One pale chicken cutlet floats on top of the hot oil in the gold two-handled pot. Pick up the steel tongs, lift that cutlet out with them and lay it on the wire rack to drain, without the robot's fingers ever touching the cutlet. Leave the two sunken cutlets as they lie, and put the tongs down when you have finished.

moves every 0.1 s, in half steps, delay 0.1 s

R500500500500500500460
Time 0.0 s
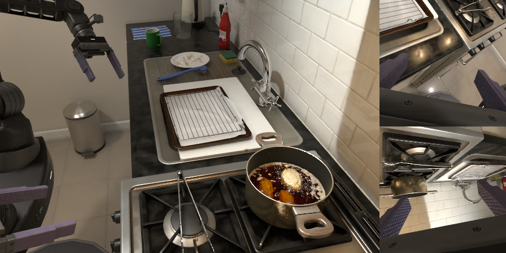C536 R433612340565547559432504573110e321552343 L427614476546563438441470425110e322551481

R507502504494500500460
R517502511486500500460
R536506526472500501500
R557510538456498499460
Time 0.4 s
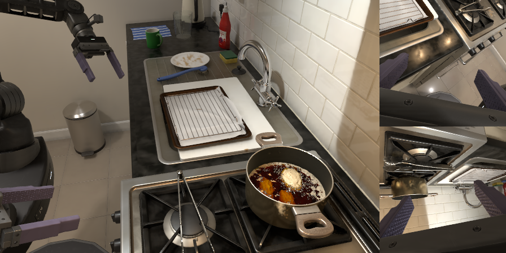C536 R435613342565552555431509572095e321552344 L427614476546563438441470425110e322551481

R569514547443496501461e516488512
R572516550436496503500e534478522
R572516550435494504500e555468539
R569516547439492508500e573466554
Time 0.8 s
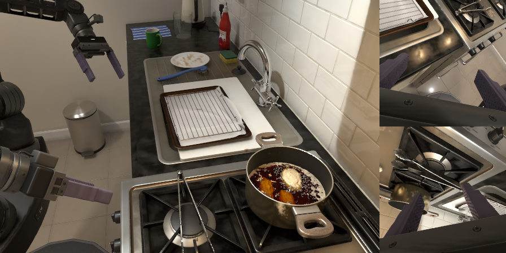C536 R452617354561575525428540556055e330547351 L427614476546563438441470425110e322551481

R566518544442490511500
R562520543442488514500
R559522540441486518500
R557526538441486524500e602504604
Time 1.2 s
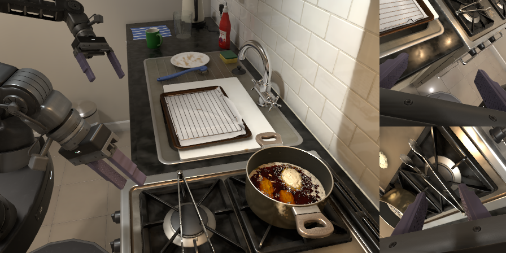C536 R464620363552585498420550532052e344542362 L427614476546563438441470425110e322551481

R557530538441484529500e613526617
R556536540438484535500e620548618
R555542539439484541500 L500498497
R553548537444484544500
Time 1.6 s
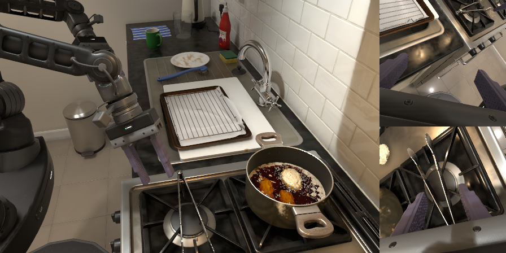C536 R477628372533586461407536500052e369548387 L427614476546563438441470425110e322551481

R547550534456486540500
R540546528467490535500
R529534519478494523500
R516522512489496512500
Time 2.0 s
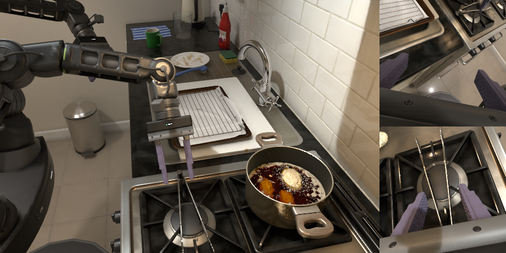C536 R488639380512575435401502484052e399572404 L427614476546563438441470425110e322551481

R506510506496498504500
hold
hold
hold
hold
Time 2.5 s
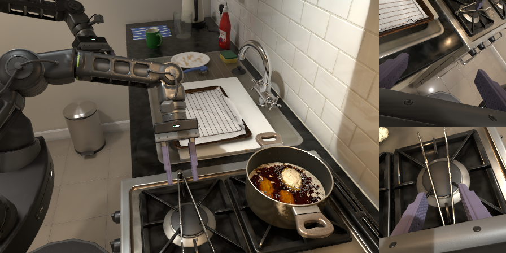C536 R489640381511574434401500483052e401574405 L427614476546563438441469425110e322551481

hold
R499496496
hold
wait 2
R499504496500500500497
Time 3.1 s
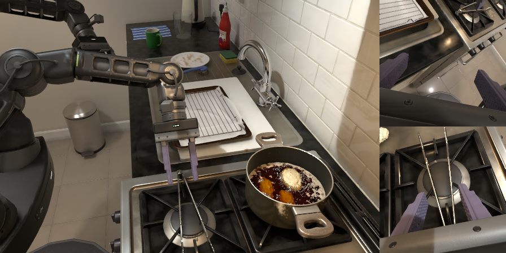C536 R489640381511574434401500483052e401574405 L427614476546563438441469425110e322551481

R500510494
R500520494
R500530492
R500534492501498499500
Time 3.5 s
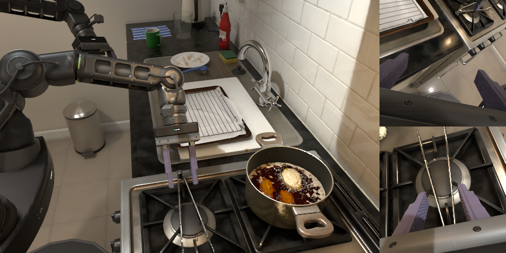C536 R489644380511574434401500483049e401575405 L427614476546563438441469425110e322551481

R501534493
R500530494
R499524496
R499514499
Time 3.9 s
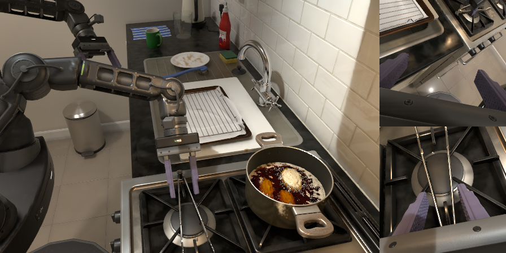C536 R489651379512574434402500483049e401577407 L427614476546563438441469425110e322551481

R499508499
hold
hold
R499498499500500500478
hold
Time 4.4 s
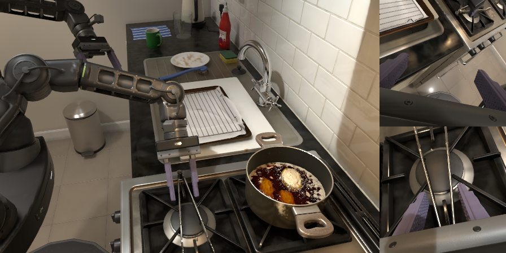C536 R489653379512574434402500483049e402578407 L427614476546563438441469425110e322551481

hold
hold
hold
hold
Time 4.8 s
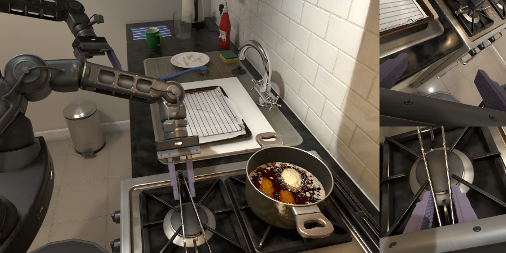C536 R489653379512574434402500483028e402578407 L427614476546563438441469425110e322551481

R499498499501500501497
hold
hold
hold
R499492496503500500500
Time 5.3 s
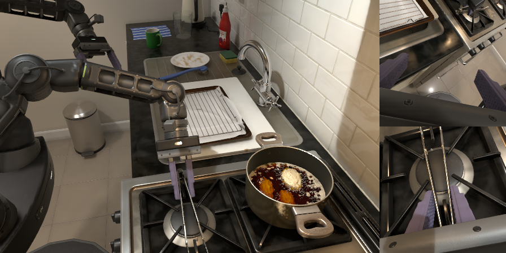C536 R489653379511575434402500483027e402578407 L427614476546563438441469425110e322551481

R498486493506500500500
R498488493506500500500
hold
hold
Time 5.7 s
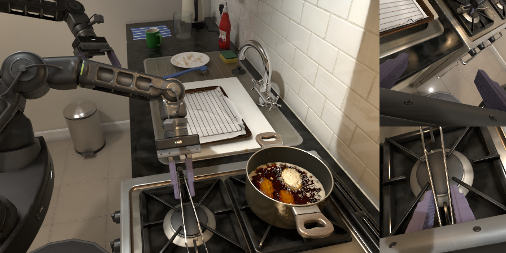C536 R489651378511577437402500483027e402576406 L427614476546563438441469425110e322551481

R499492496504500501500
R500484492510500501500
R502474480517500502500
R504466470521500504500
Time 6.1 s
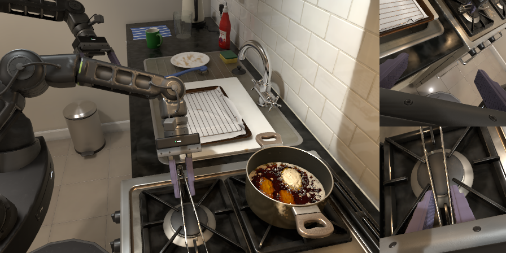C536 R490649377511580441402500482027e402571402 L427614476546563438441469425110e322551481

R505460457526500505500
R506458448527500504500
R506464448524500504500
R506474453520500505500
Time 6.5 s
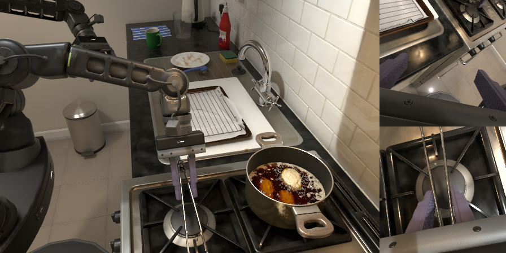C536 R491641369508589455402500482027e403563392 L427614476546563437441469425110e322551481

R505482466514500503500
R502490477508502500500
R498494487
R500496494500500500500
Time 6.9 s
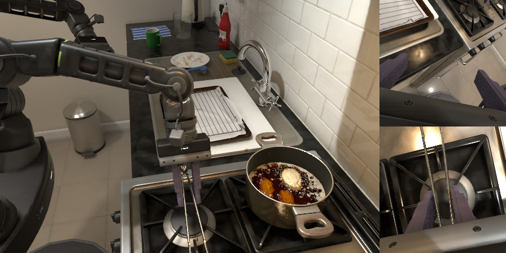C536 R492637362506594466401500483027e405558383 L427614476546563438441469425110e322551481

R499498499
R499500499500500500490
R499498499500500500490
R499498499500500500490
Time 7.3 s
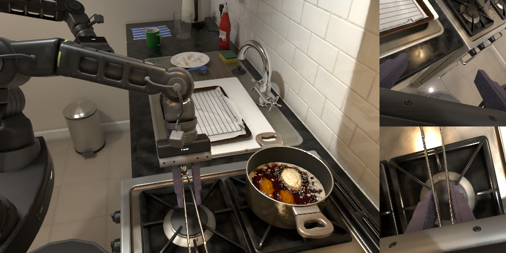C536 R493637361506594466401500483027e405558383 L427614476546563438441469425110e322551481

hold
R499498499500500500490
R497498497500500500490
R497498497500500500491
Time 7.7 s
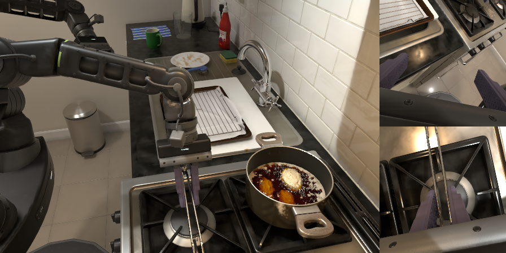C536 R493637361506594466401500483018e405558383 L427614476546563438441469425110e322551481

R499498499500500500493
R499498499500500500493
R499498499500500500493
hold
hold
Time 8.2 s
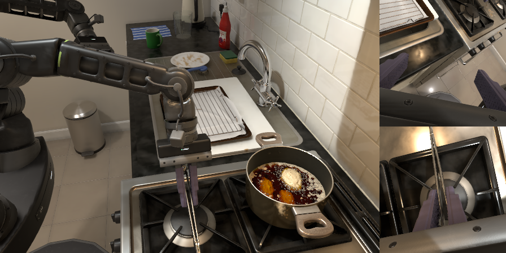C536 R493637361506594466402500483013e405558383 L427614476546563438441469425110e322551481

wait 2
R497488497501500499500
R496474496503500497500e488484486
R493452496504500493500e477474481
R490434496505500489500e464468477
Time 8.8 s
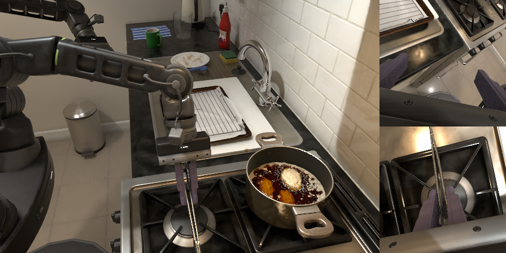C536 R492633361507594468402502483013e402555381 L427614476546563438441469425110e322551481

R484422493510500484500
R481416490514498480500
R480420492517498477500
R477430492519498474500
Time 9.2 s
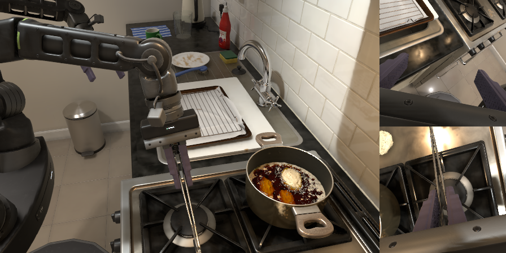C536 R490618360519595475403515483013e392547374 L427614476546563437441469426110e322551481

R477438492521498473500
R480444492521496473500
R483448495519496474500
R484452499521494476500
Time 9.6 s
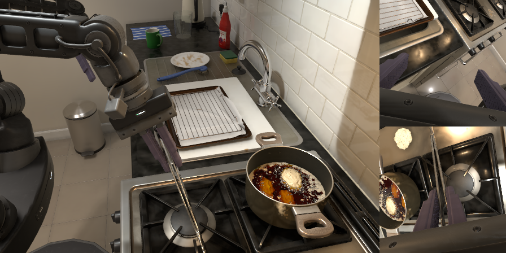C536 R485604359539592491409538484013e374539359 L427614476546563437441469426110e322551481

R490454504522494477500
R497454506522494477500
R509452511525492480500
R519454518527490484500
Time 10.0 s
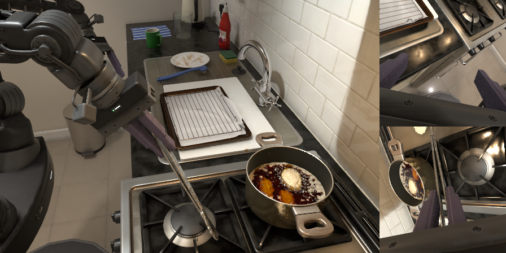C536 R484594359556583508418556489013e361538350 L427614476546563437441469426110e322551481

R537460528528490488500
R552466539528490494500
R565476548526488502500
R573480551527490507500
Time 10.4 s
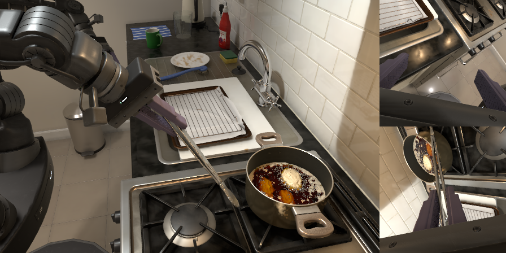C536 R491585366561574529424564495013e366539339 L427614476546563438441469425110e322551481

R580482549527492509500e634564387
R584486554527492509500
R586498563526492511500
R583500558526496511500
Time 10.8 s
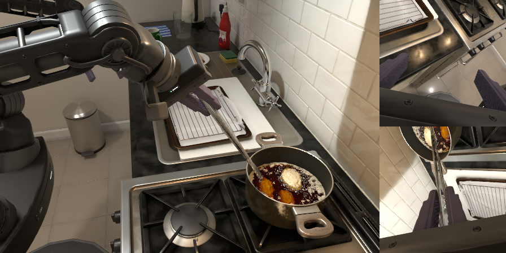C536 R508582377552571548419558502013e395552318 L427614475546563438441470425110e322551481

R573506554520498508500
R565514545516498504500
R552526536513500501500
R539536523508500500500
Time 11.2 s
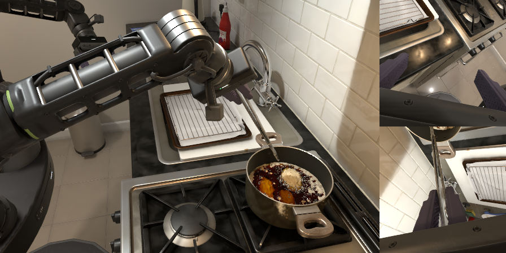C536 R526585390544567560414550508013e419566324 L427614476546563438441470425110e322551481

R526536511
R517532502
R508522500
R504512499500500500518
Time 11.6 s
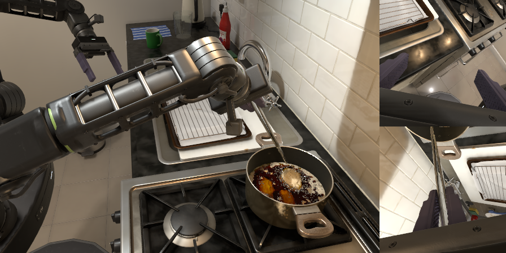C536 R533593393544564563414550509013e424571326 L427614476546563438441470425110e322551481

R500504497
hold
hold
hold
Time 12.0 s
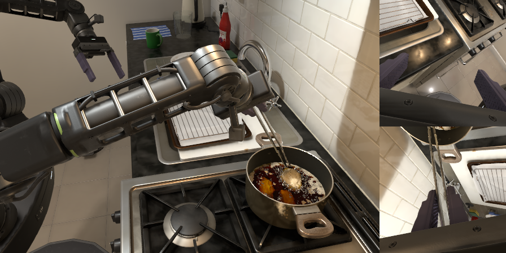C536 R534596393544565563414550509025e425572326 L427614476546563438441469425110e322551481

hold
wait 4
R497498500
hold
R497498500
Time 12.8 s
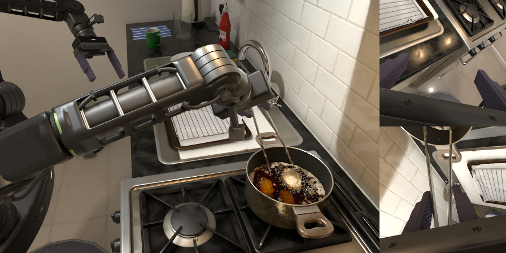C536 R533596393544565563414550509033e425572326 L427614476546563438441469425110e322551481

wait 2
R500498497
R501500496
R507504493
R511508491
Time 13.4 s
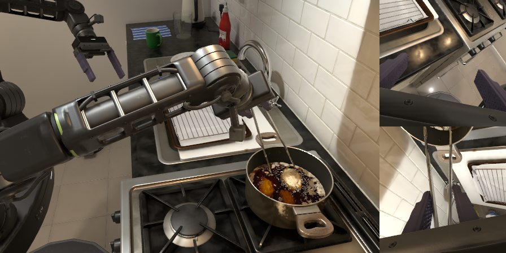C536 R534596393544565563414550509033e425572327 L427614476546563438441469425110e322551481

R514514491501500499500
R514516491
R514518491
R511522497
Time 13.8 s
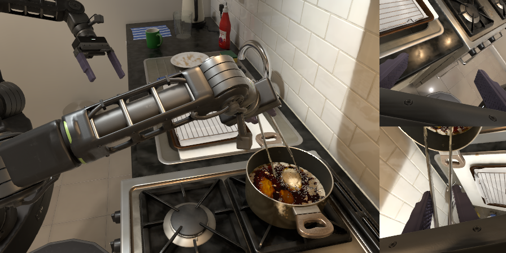C536 R537599391544564563414550509033e428575327 L427614476546563438441469425110e322551481

R510522498
R508518497e508516500
R504512496e506512497
R501506499e503506500
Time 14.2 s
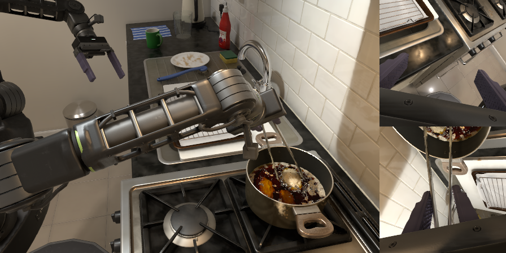C536 R540604391544564563414550509033e430579328 L427614476546563438441469425110e322551481

R499502499e501504499
hold
hold
R497498500499500499490
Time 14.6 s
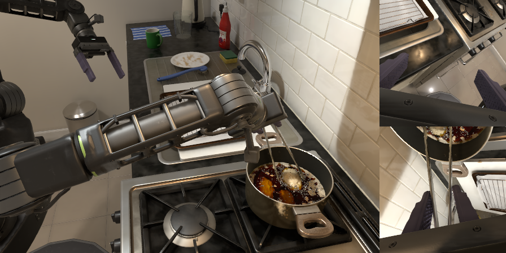C536 R540605390544564563414550509033e430579327 L427614476546563438441469425110e322551481

R497498500499500499490
R499496499500500500490
hold
hold
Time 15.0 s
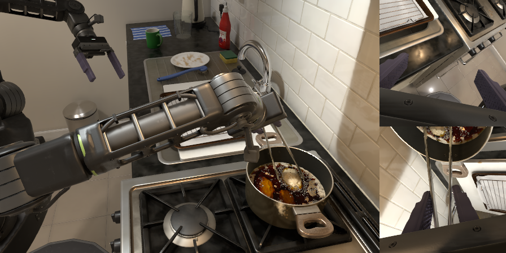C536 R540605390544564562414550509033e430579327 L427614476546563438441469425110e322551481

R497498500501500499490
R497498500501500499490
hold
hold
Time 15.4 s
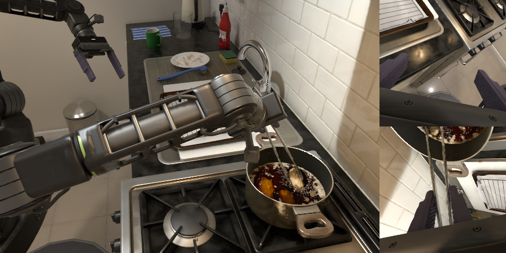C536 R540605391544564563414550510023e430579327 L427614476546563438441469425110e322551481

hold
R496492499
R493484499
R489470500
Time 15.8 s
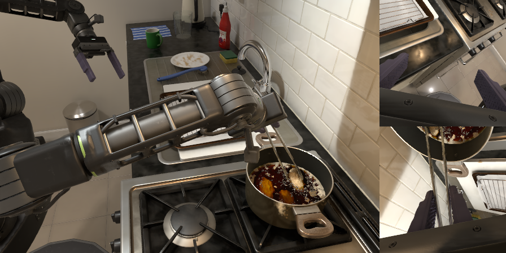C536 R540605391544564563414550510023e430579327 L427614476546563438441469425110e322551481

R482460499
R474446498499500499500
R466438498500500497500
R459432497501500496500
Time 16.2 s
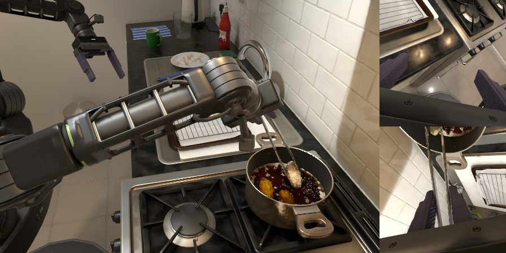C536 R537597390545564562414550509023e427575327 L427614476546563438441469425110e322551481

R456432494500500494500
R460438495
R467448496501500496500
R477462498
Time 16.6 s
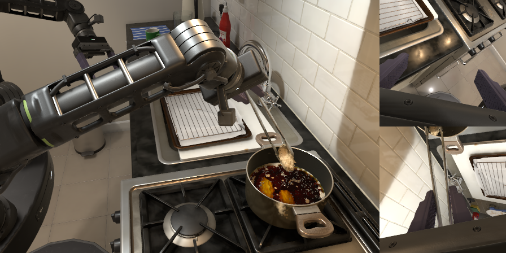C536 R528583390546563562416553510023e420567324 L427614476546563438441469425110e322551481

R484474496
R490486499
hold
hold
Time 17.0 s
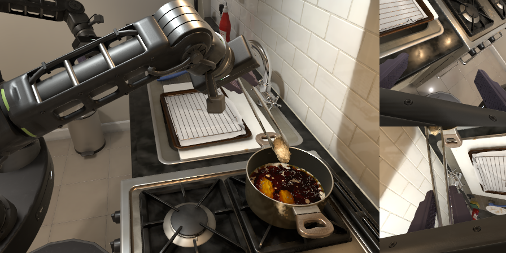C536 R525577389547562563416554510023e417564323 L427614476546563438441469425110e322551481

R499498499500500497500
hold
hold
hold
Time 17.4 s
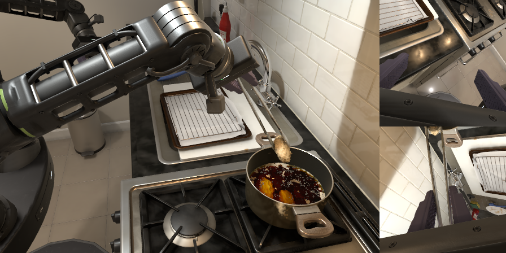C536 R525577389548562563417554510023e416564323 L427614476546563438441469425110e322551481

hold
hold
hold
hold
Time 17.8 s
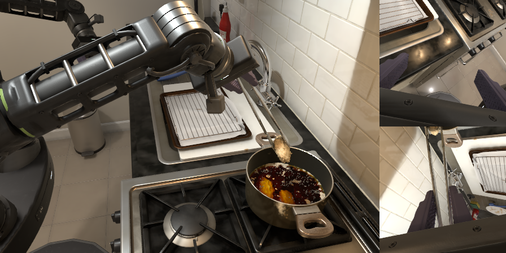C536 R525577389548562563417554510023e416564323 L427614476546563438441469425110e322551481

R493498510e501504499
R486498523e499500499
R477496541
R467496557
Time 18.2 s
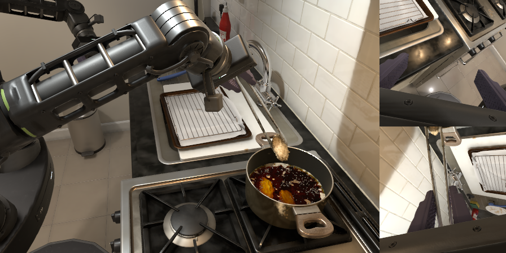C536 R524578392548562563417554510023e416564323 L427614476546563438441469425110e322551481

R459498574
R455498584
R455498587500502500500
R454496589
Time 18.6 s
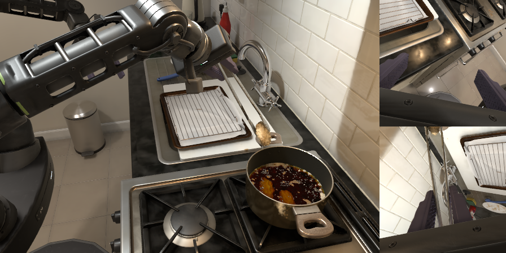C536 R516578408548562563417554510023e412559326 L427614476546563438441469425110e322551481

R454496589
R452498587500502497500e498488528
R455500584e501490531
R454504586
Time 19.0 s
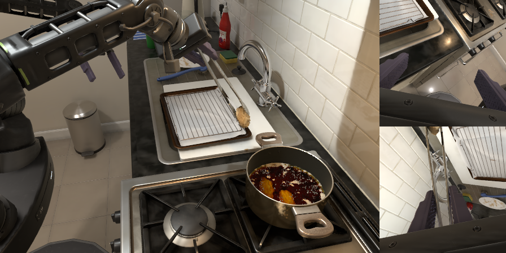C536 R505578430549562561417555511023e410555334 L427614476546563438441469425110e322551481

R455514584
R456522583
R458530581500502500500
R458534579
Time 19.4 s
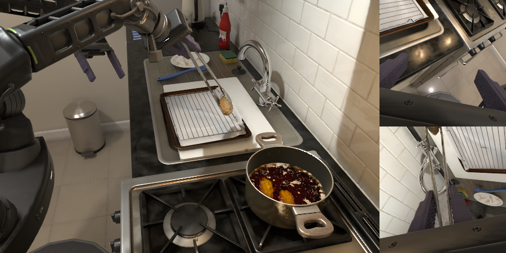C536 R497581447549562561417555511023e410553341 L427614476546563438441469425110e322551481

R458536579
R459538577500500497500e508504547
R459538577500502497500e508506549
R458538576
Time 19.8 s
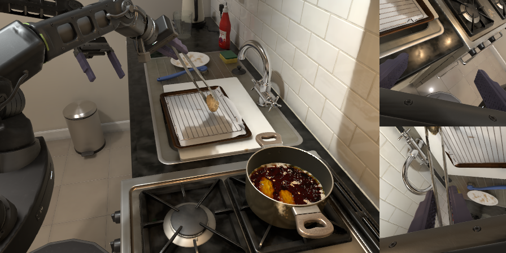C536 R488590465550562560417555512023e411553351 L427614476546563438441469425110e322551481

R462540569
R467544557
R477546541e490502543
R482544527e474492542
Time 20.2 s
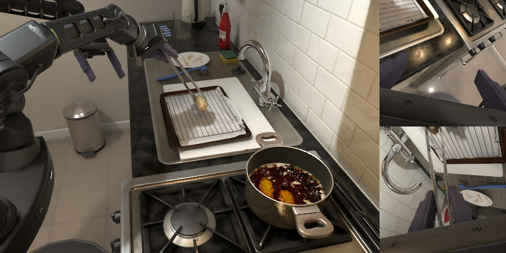C536 R480601483551562560418555513023e411555365 L427614476546563438441469425110e322551481

R489536514e472488534
R494524503e481492523
R497514497e490496513
R500506497500502500510e495498509
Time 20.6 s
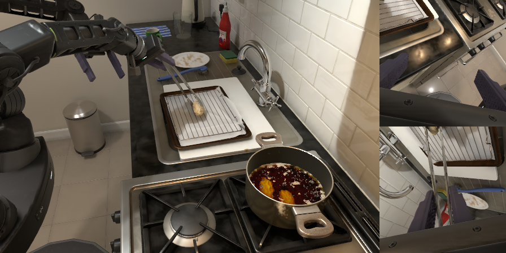C536 R478609486551562560418555513023e407553369 L427614476546563438441469425110e322551481

R499502499500500500507
R497500497
hold
R499496496500502500493
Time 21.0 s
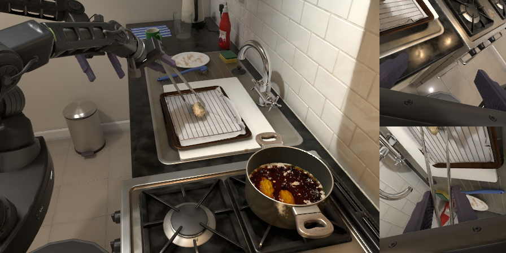C536 R478610486551562560418555513034e406553370 L427614476546563438441469425110e322551481

hold
R497498497500500500500
hold
hold
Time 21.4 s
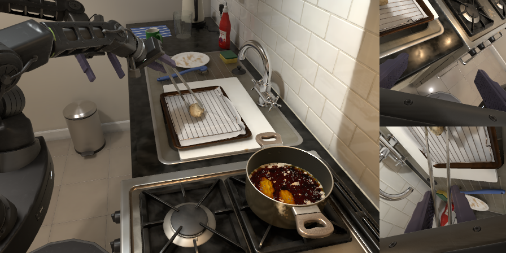C536 R478610486551562560418555513028e406553370 L427614476546563438441469425110e322551481

hold
hold
hold
hold
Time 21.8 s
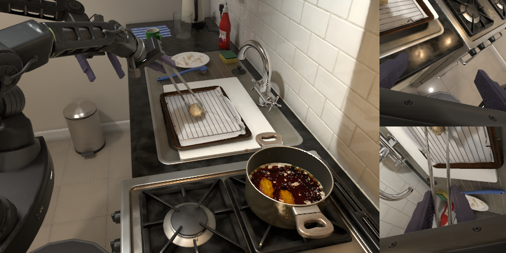C536 R478610486551562560418555513028e406553370 L427614476546563438441469425110e322551481

hold
R499496496
hold
hold
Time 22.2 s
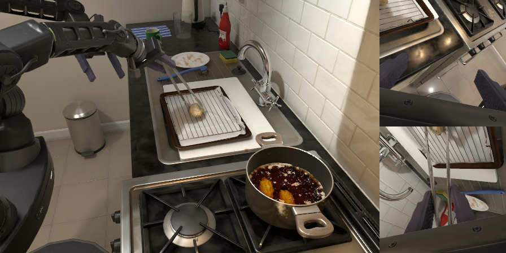C536 R478610486551562560418555513029e406553370 L427614476546563438441469425110e322551481

hold
hold
hold
hold
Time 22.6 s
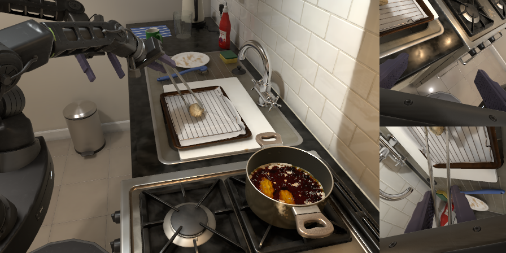C536 R478610486551562560418555513029e406553370 L427614476546563438441469425110e322551481

hold
R496494499
R493488499
R487478499e483492503
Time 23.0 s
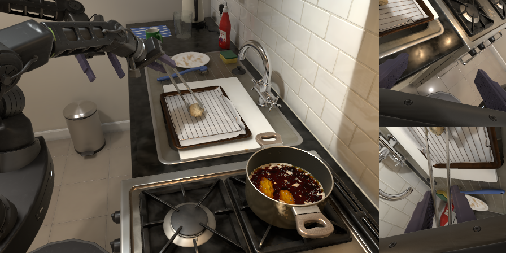C536 R478610486551562560418555513029e406553370 L427614476546563438441469425110e322551481

R483470500500500500490e475486506
R476460502500500500490e475486503
R476452496499500499490e474486498
R480452481494502500500
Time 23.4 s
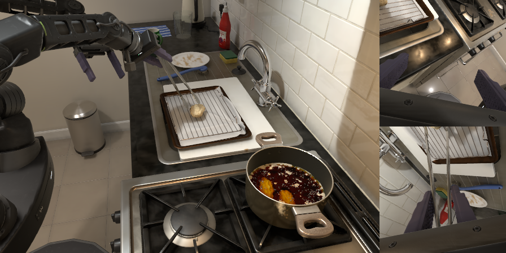C536 R474604487551562560417555513029e402550371 L427614476546563438441469425110e322551481

R488454458487502502500
R500468428473506502490
R514480402462508502490
R520492384452510504492
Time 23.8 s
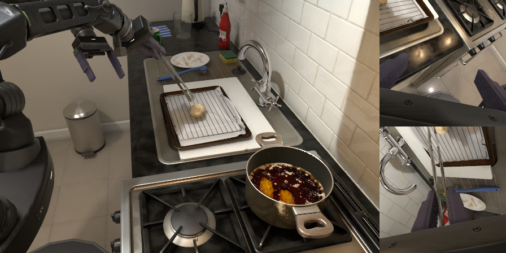C536 R472595478551569551417555509015e398548367 L427614476546563438441469425110e322551481

R526502372445512505492
R526510369446514504493
R526514369452514501493
R526522369458514498493
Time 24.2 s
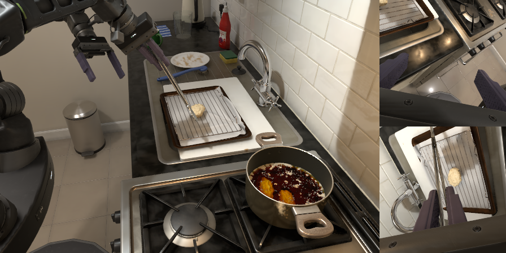C536 R477595452552584518415553495014e398548368 L427614476546563438441469425110e322551481

R526528369459514497500
R524536374460514498500e484492499
R525544379462514499500e478494515
R520552384460516501500e479498530
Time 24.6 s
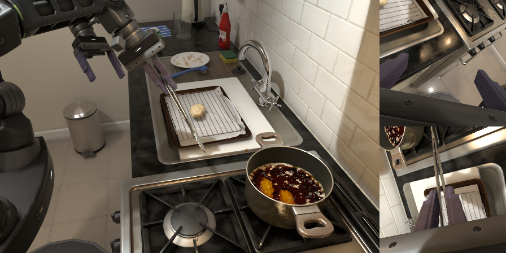C536 R484603421552583483415551487013e395546366 L427614476546563438441469425110e322551481

R519560385460516504500e488506541
R518566392461516506500e497516555
R515572401461516512500e510528565
R510574412462514522500e525540572
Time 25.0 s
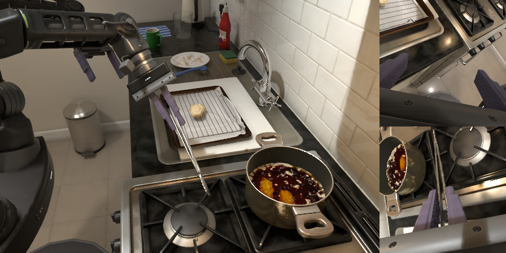C536 R488615400547578458412544483013e394548373 L427614476546563438441469425110e322551481

R506574422464510532500e535554573
R502566438470506537500e544564567
R499556449475504540500e537574571
R495542462482504533500e513582585
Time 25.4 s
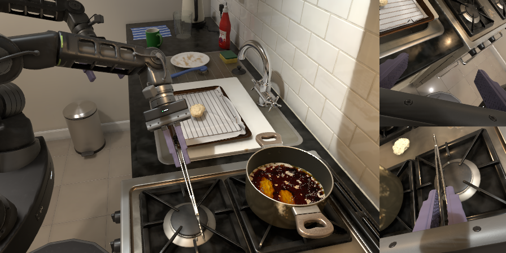C536 R490631383525571435403518482013e401559389 L427614476546563438441469425110e322551481

R498520482489502517500e489576584
R500500497496498504500e487546551
Re495516517
R499498496500500500500
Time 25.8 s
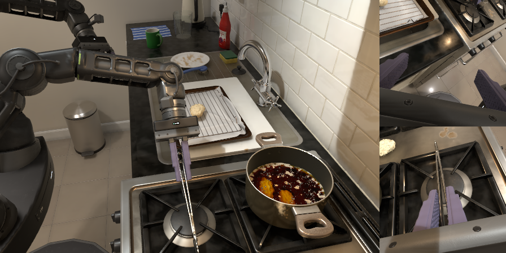C536 R490637379513568428401501483013e401573404 L427614476546563438441469425110e322551481

hold
hold
R499502499
R497504497497500500500
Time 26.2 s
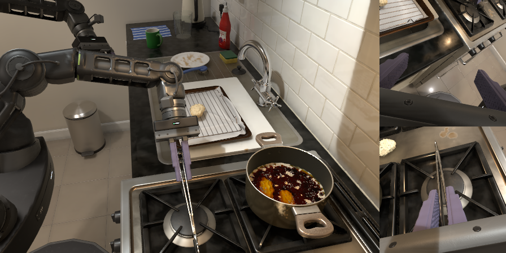C536 R490637379513568428401500483013e401574404 L427614476546563438441469425110e322551481

R497508497
R499508496497500500500
R499508496497500500500
R499506499497500500517
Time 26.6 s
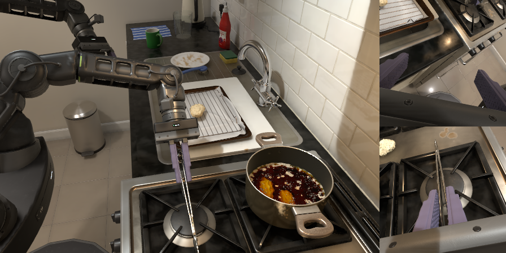C536 R489639379513566426402500483013e402576405 L427614476546563438441469425110e322551481

R499502499
hold
hold
hold
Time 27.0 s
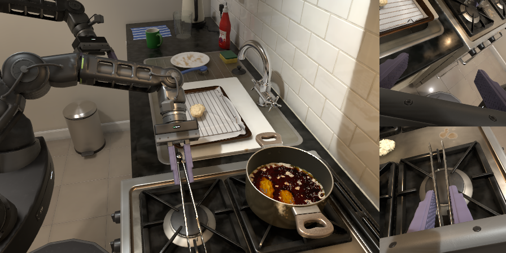C536 R490640379513565425402499483030e402576406 L427614476546563438441469425110e322551481

hold
hold
R497504497
R499508499503500500500
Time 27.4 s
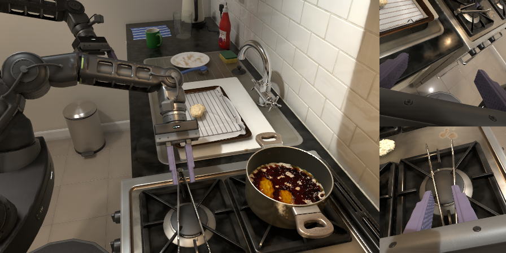C536 R490640379513565425402499483030e402576406 L427614476546563438441469425110e322551481

R497516500
R497524500503500500500
R497532500503500500500
R499532499503500500500
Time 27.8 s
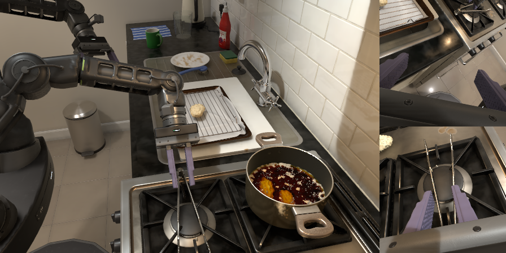C536 R489643379513566426402500483030e402577406 L427614476546563438441469425110e322551481

R499528499503500500500
R499522499503500500500
R497522500
R500522500504500501520
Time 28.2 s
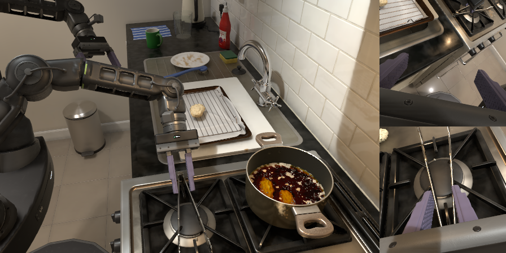C536 R489648379513567427401500483031e403578407 L427614476546563438441470425110e322551481

R500524500504500501500
hold
hold
hold
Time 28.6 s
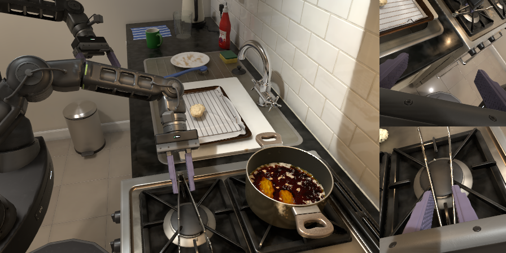C536 R489648380512567426401499483041e403579407 L427614476546563438441470425110e322551481

hold
hold
hold
hold
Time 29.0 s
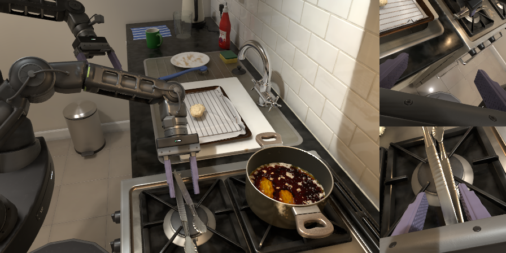C536 R489651379512568428401499483051e403579407 L427614476546563438441469425110e322551481

hold
hold
R499492499
R499482501
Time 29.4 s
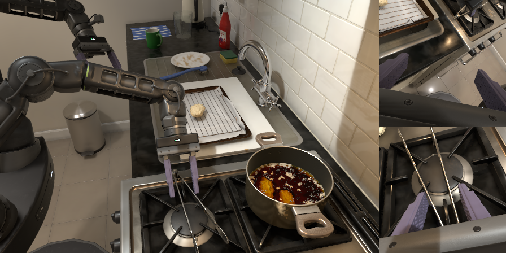C536 R489651380512568428401500483051e403579407 L427614476546563438441469425110e322551481

R497468506
R496456510e490494504
R495442517501498499500e480490506
R495452517501496496500e483480498
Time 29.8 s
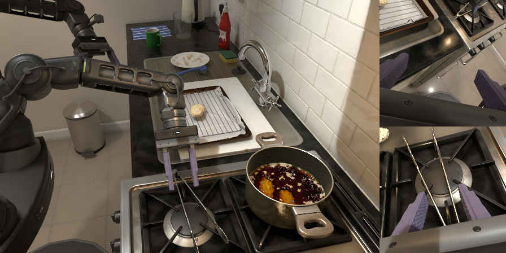C536 R489644381513568428402500483051e402577407 L427614476546563438441469425110e322551481

R496478507
hold
hold
hold
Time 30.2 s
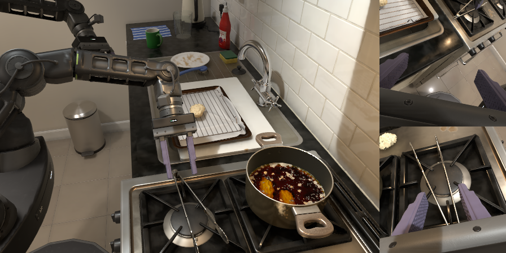C536 R489638384515568429402502481051e400575406 L427614476546563438441469425110e322550481

hold
hold
hold
hold
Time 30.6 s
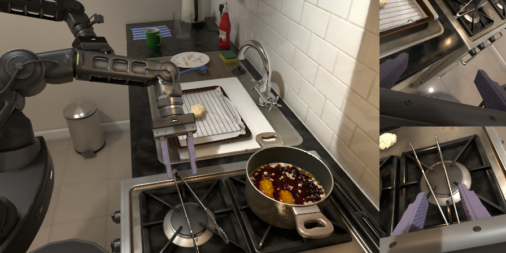C536 R489638384515568429402502481051e400575406 L427614476546563438441469425110e322550481

hold
R496494499500500497500
R493488499501500493500
R489476497503500486500
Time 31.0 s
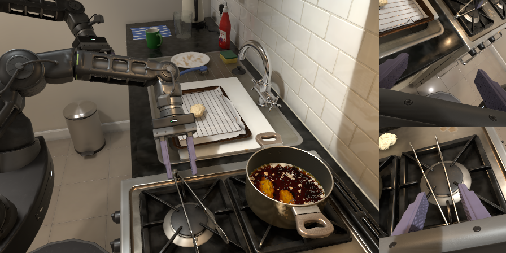C536 R488638384515568428402502481051e399574406 L427614476546563438441469425110e322550481

R483464495505500480500
R472454495505500477500
R462450497505500474500
R457450495504500476500
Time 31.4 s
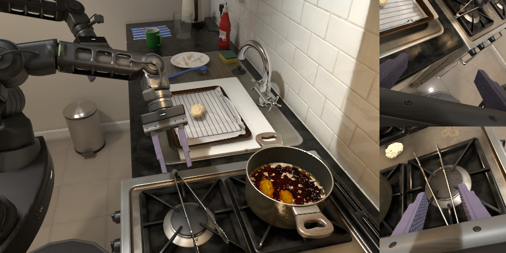C536 R485631383525567431403516481051e388568406 L427614476546563437441469425110e322550481

R459456494501500482500
R467470494501500487500
R479480496501500493500
R490490496
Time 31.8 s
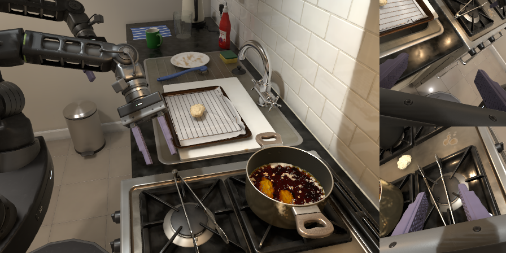C536 R476622383535565432407531481051e373561405 L427614476546563437441469425110e322550481

hold
hold
R499498499
hold
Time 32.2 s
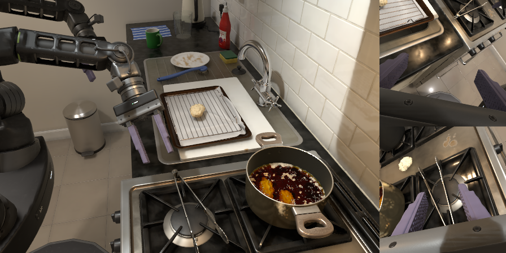C536 R475621382536564432407532481051e371561405 L427614476546563438441469425110e322550481

hold
hold
hold
hold
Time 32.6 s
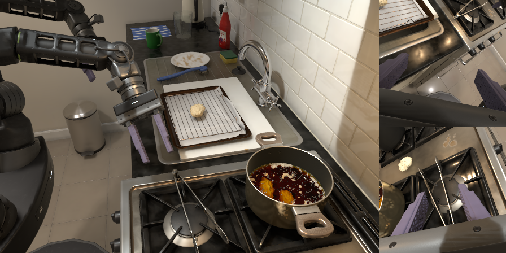C536 R475621383536564432407532481051e371561405 L427614476546563438441469425110e322550481

hold
hold
hold
hold
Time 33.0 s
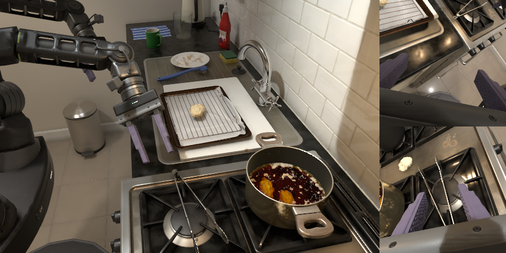C536 R475621383536564432407532481051e371561405 L427614476546563438441469425110e322550481

hold
hold
hold
hold
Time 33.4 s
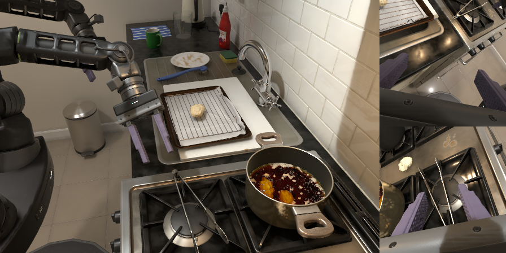C536 R475621383536564432407532481051e371561405 L427614476546563438441469425110e322550481

done
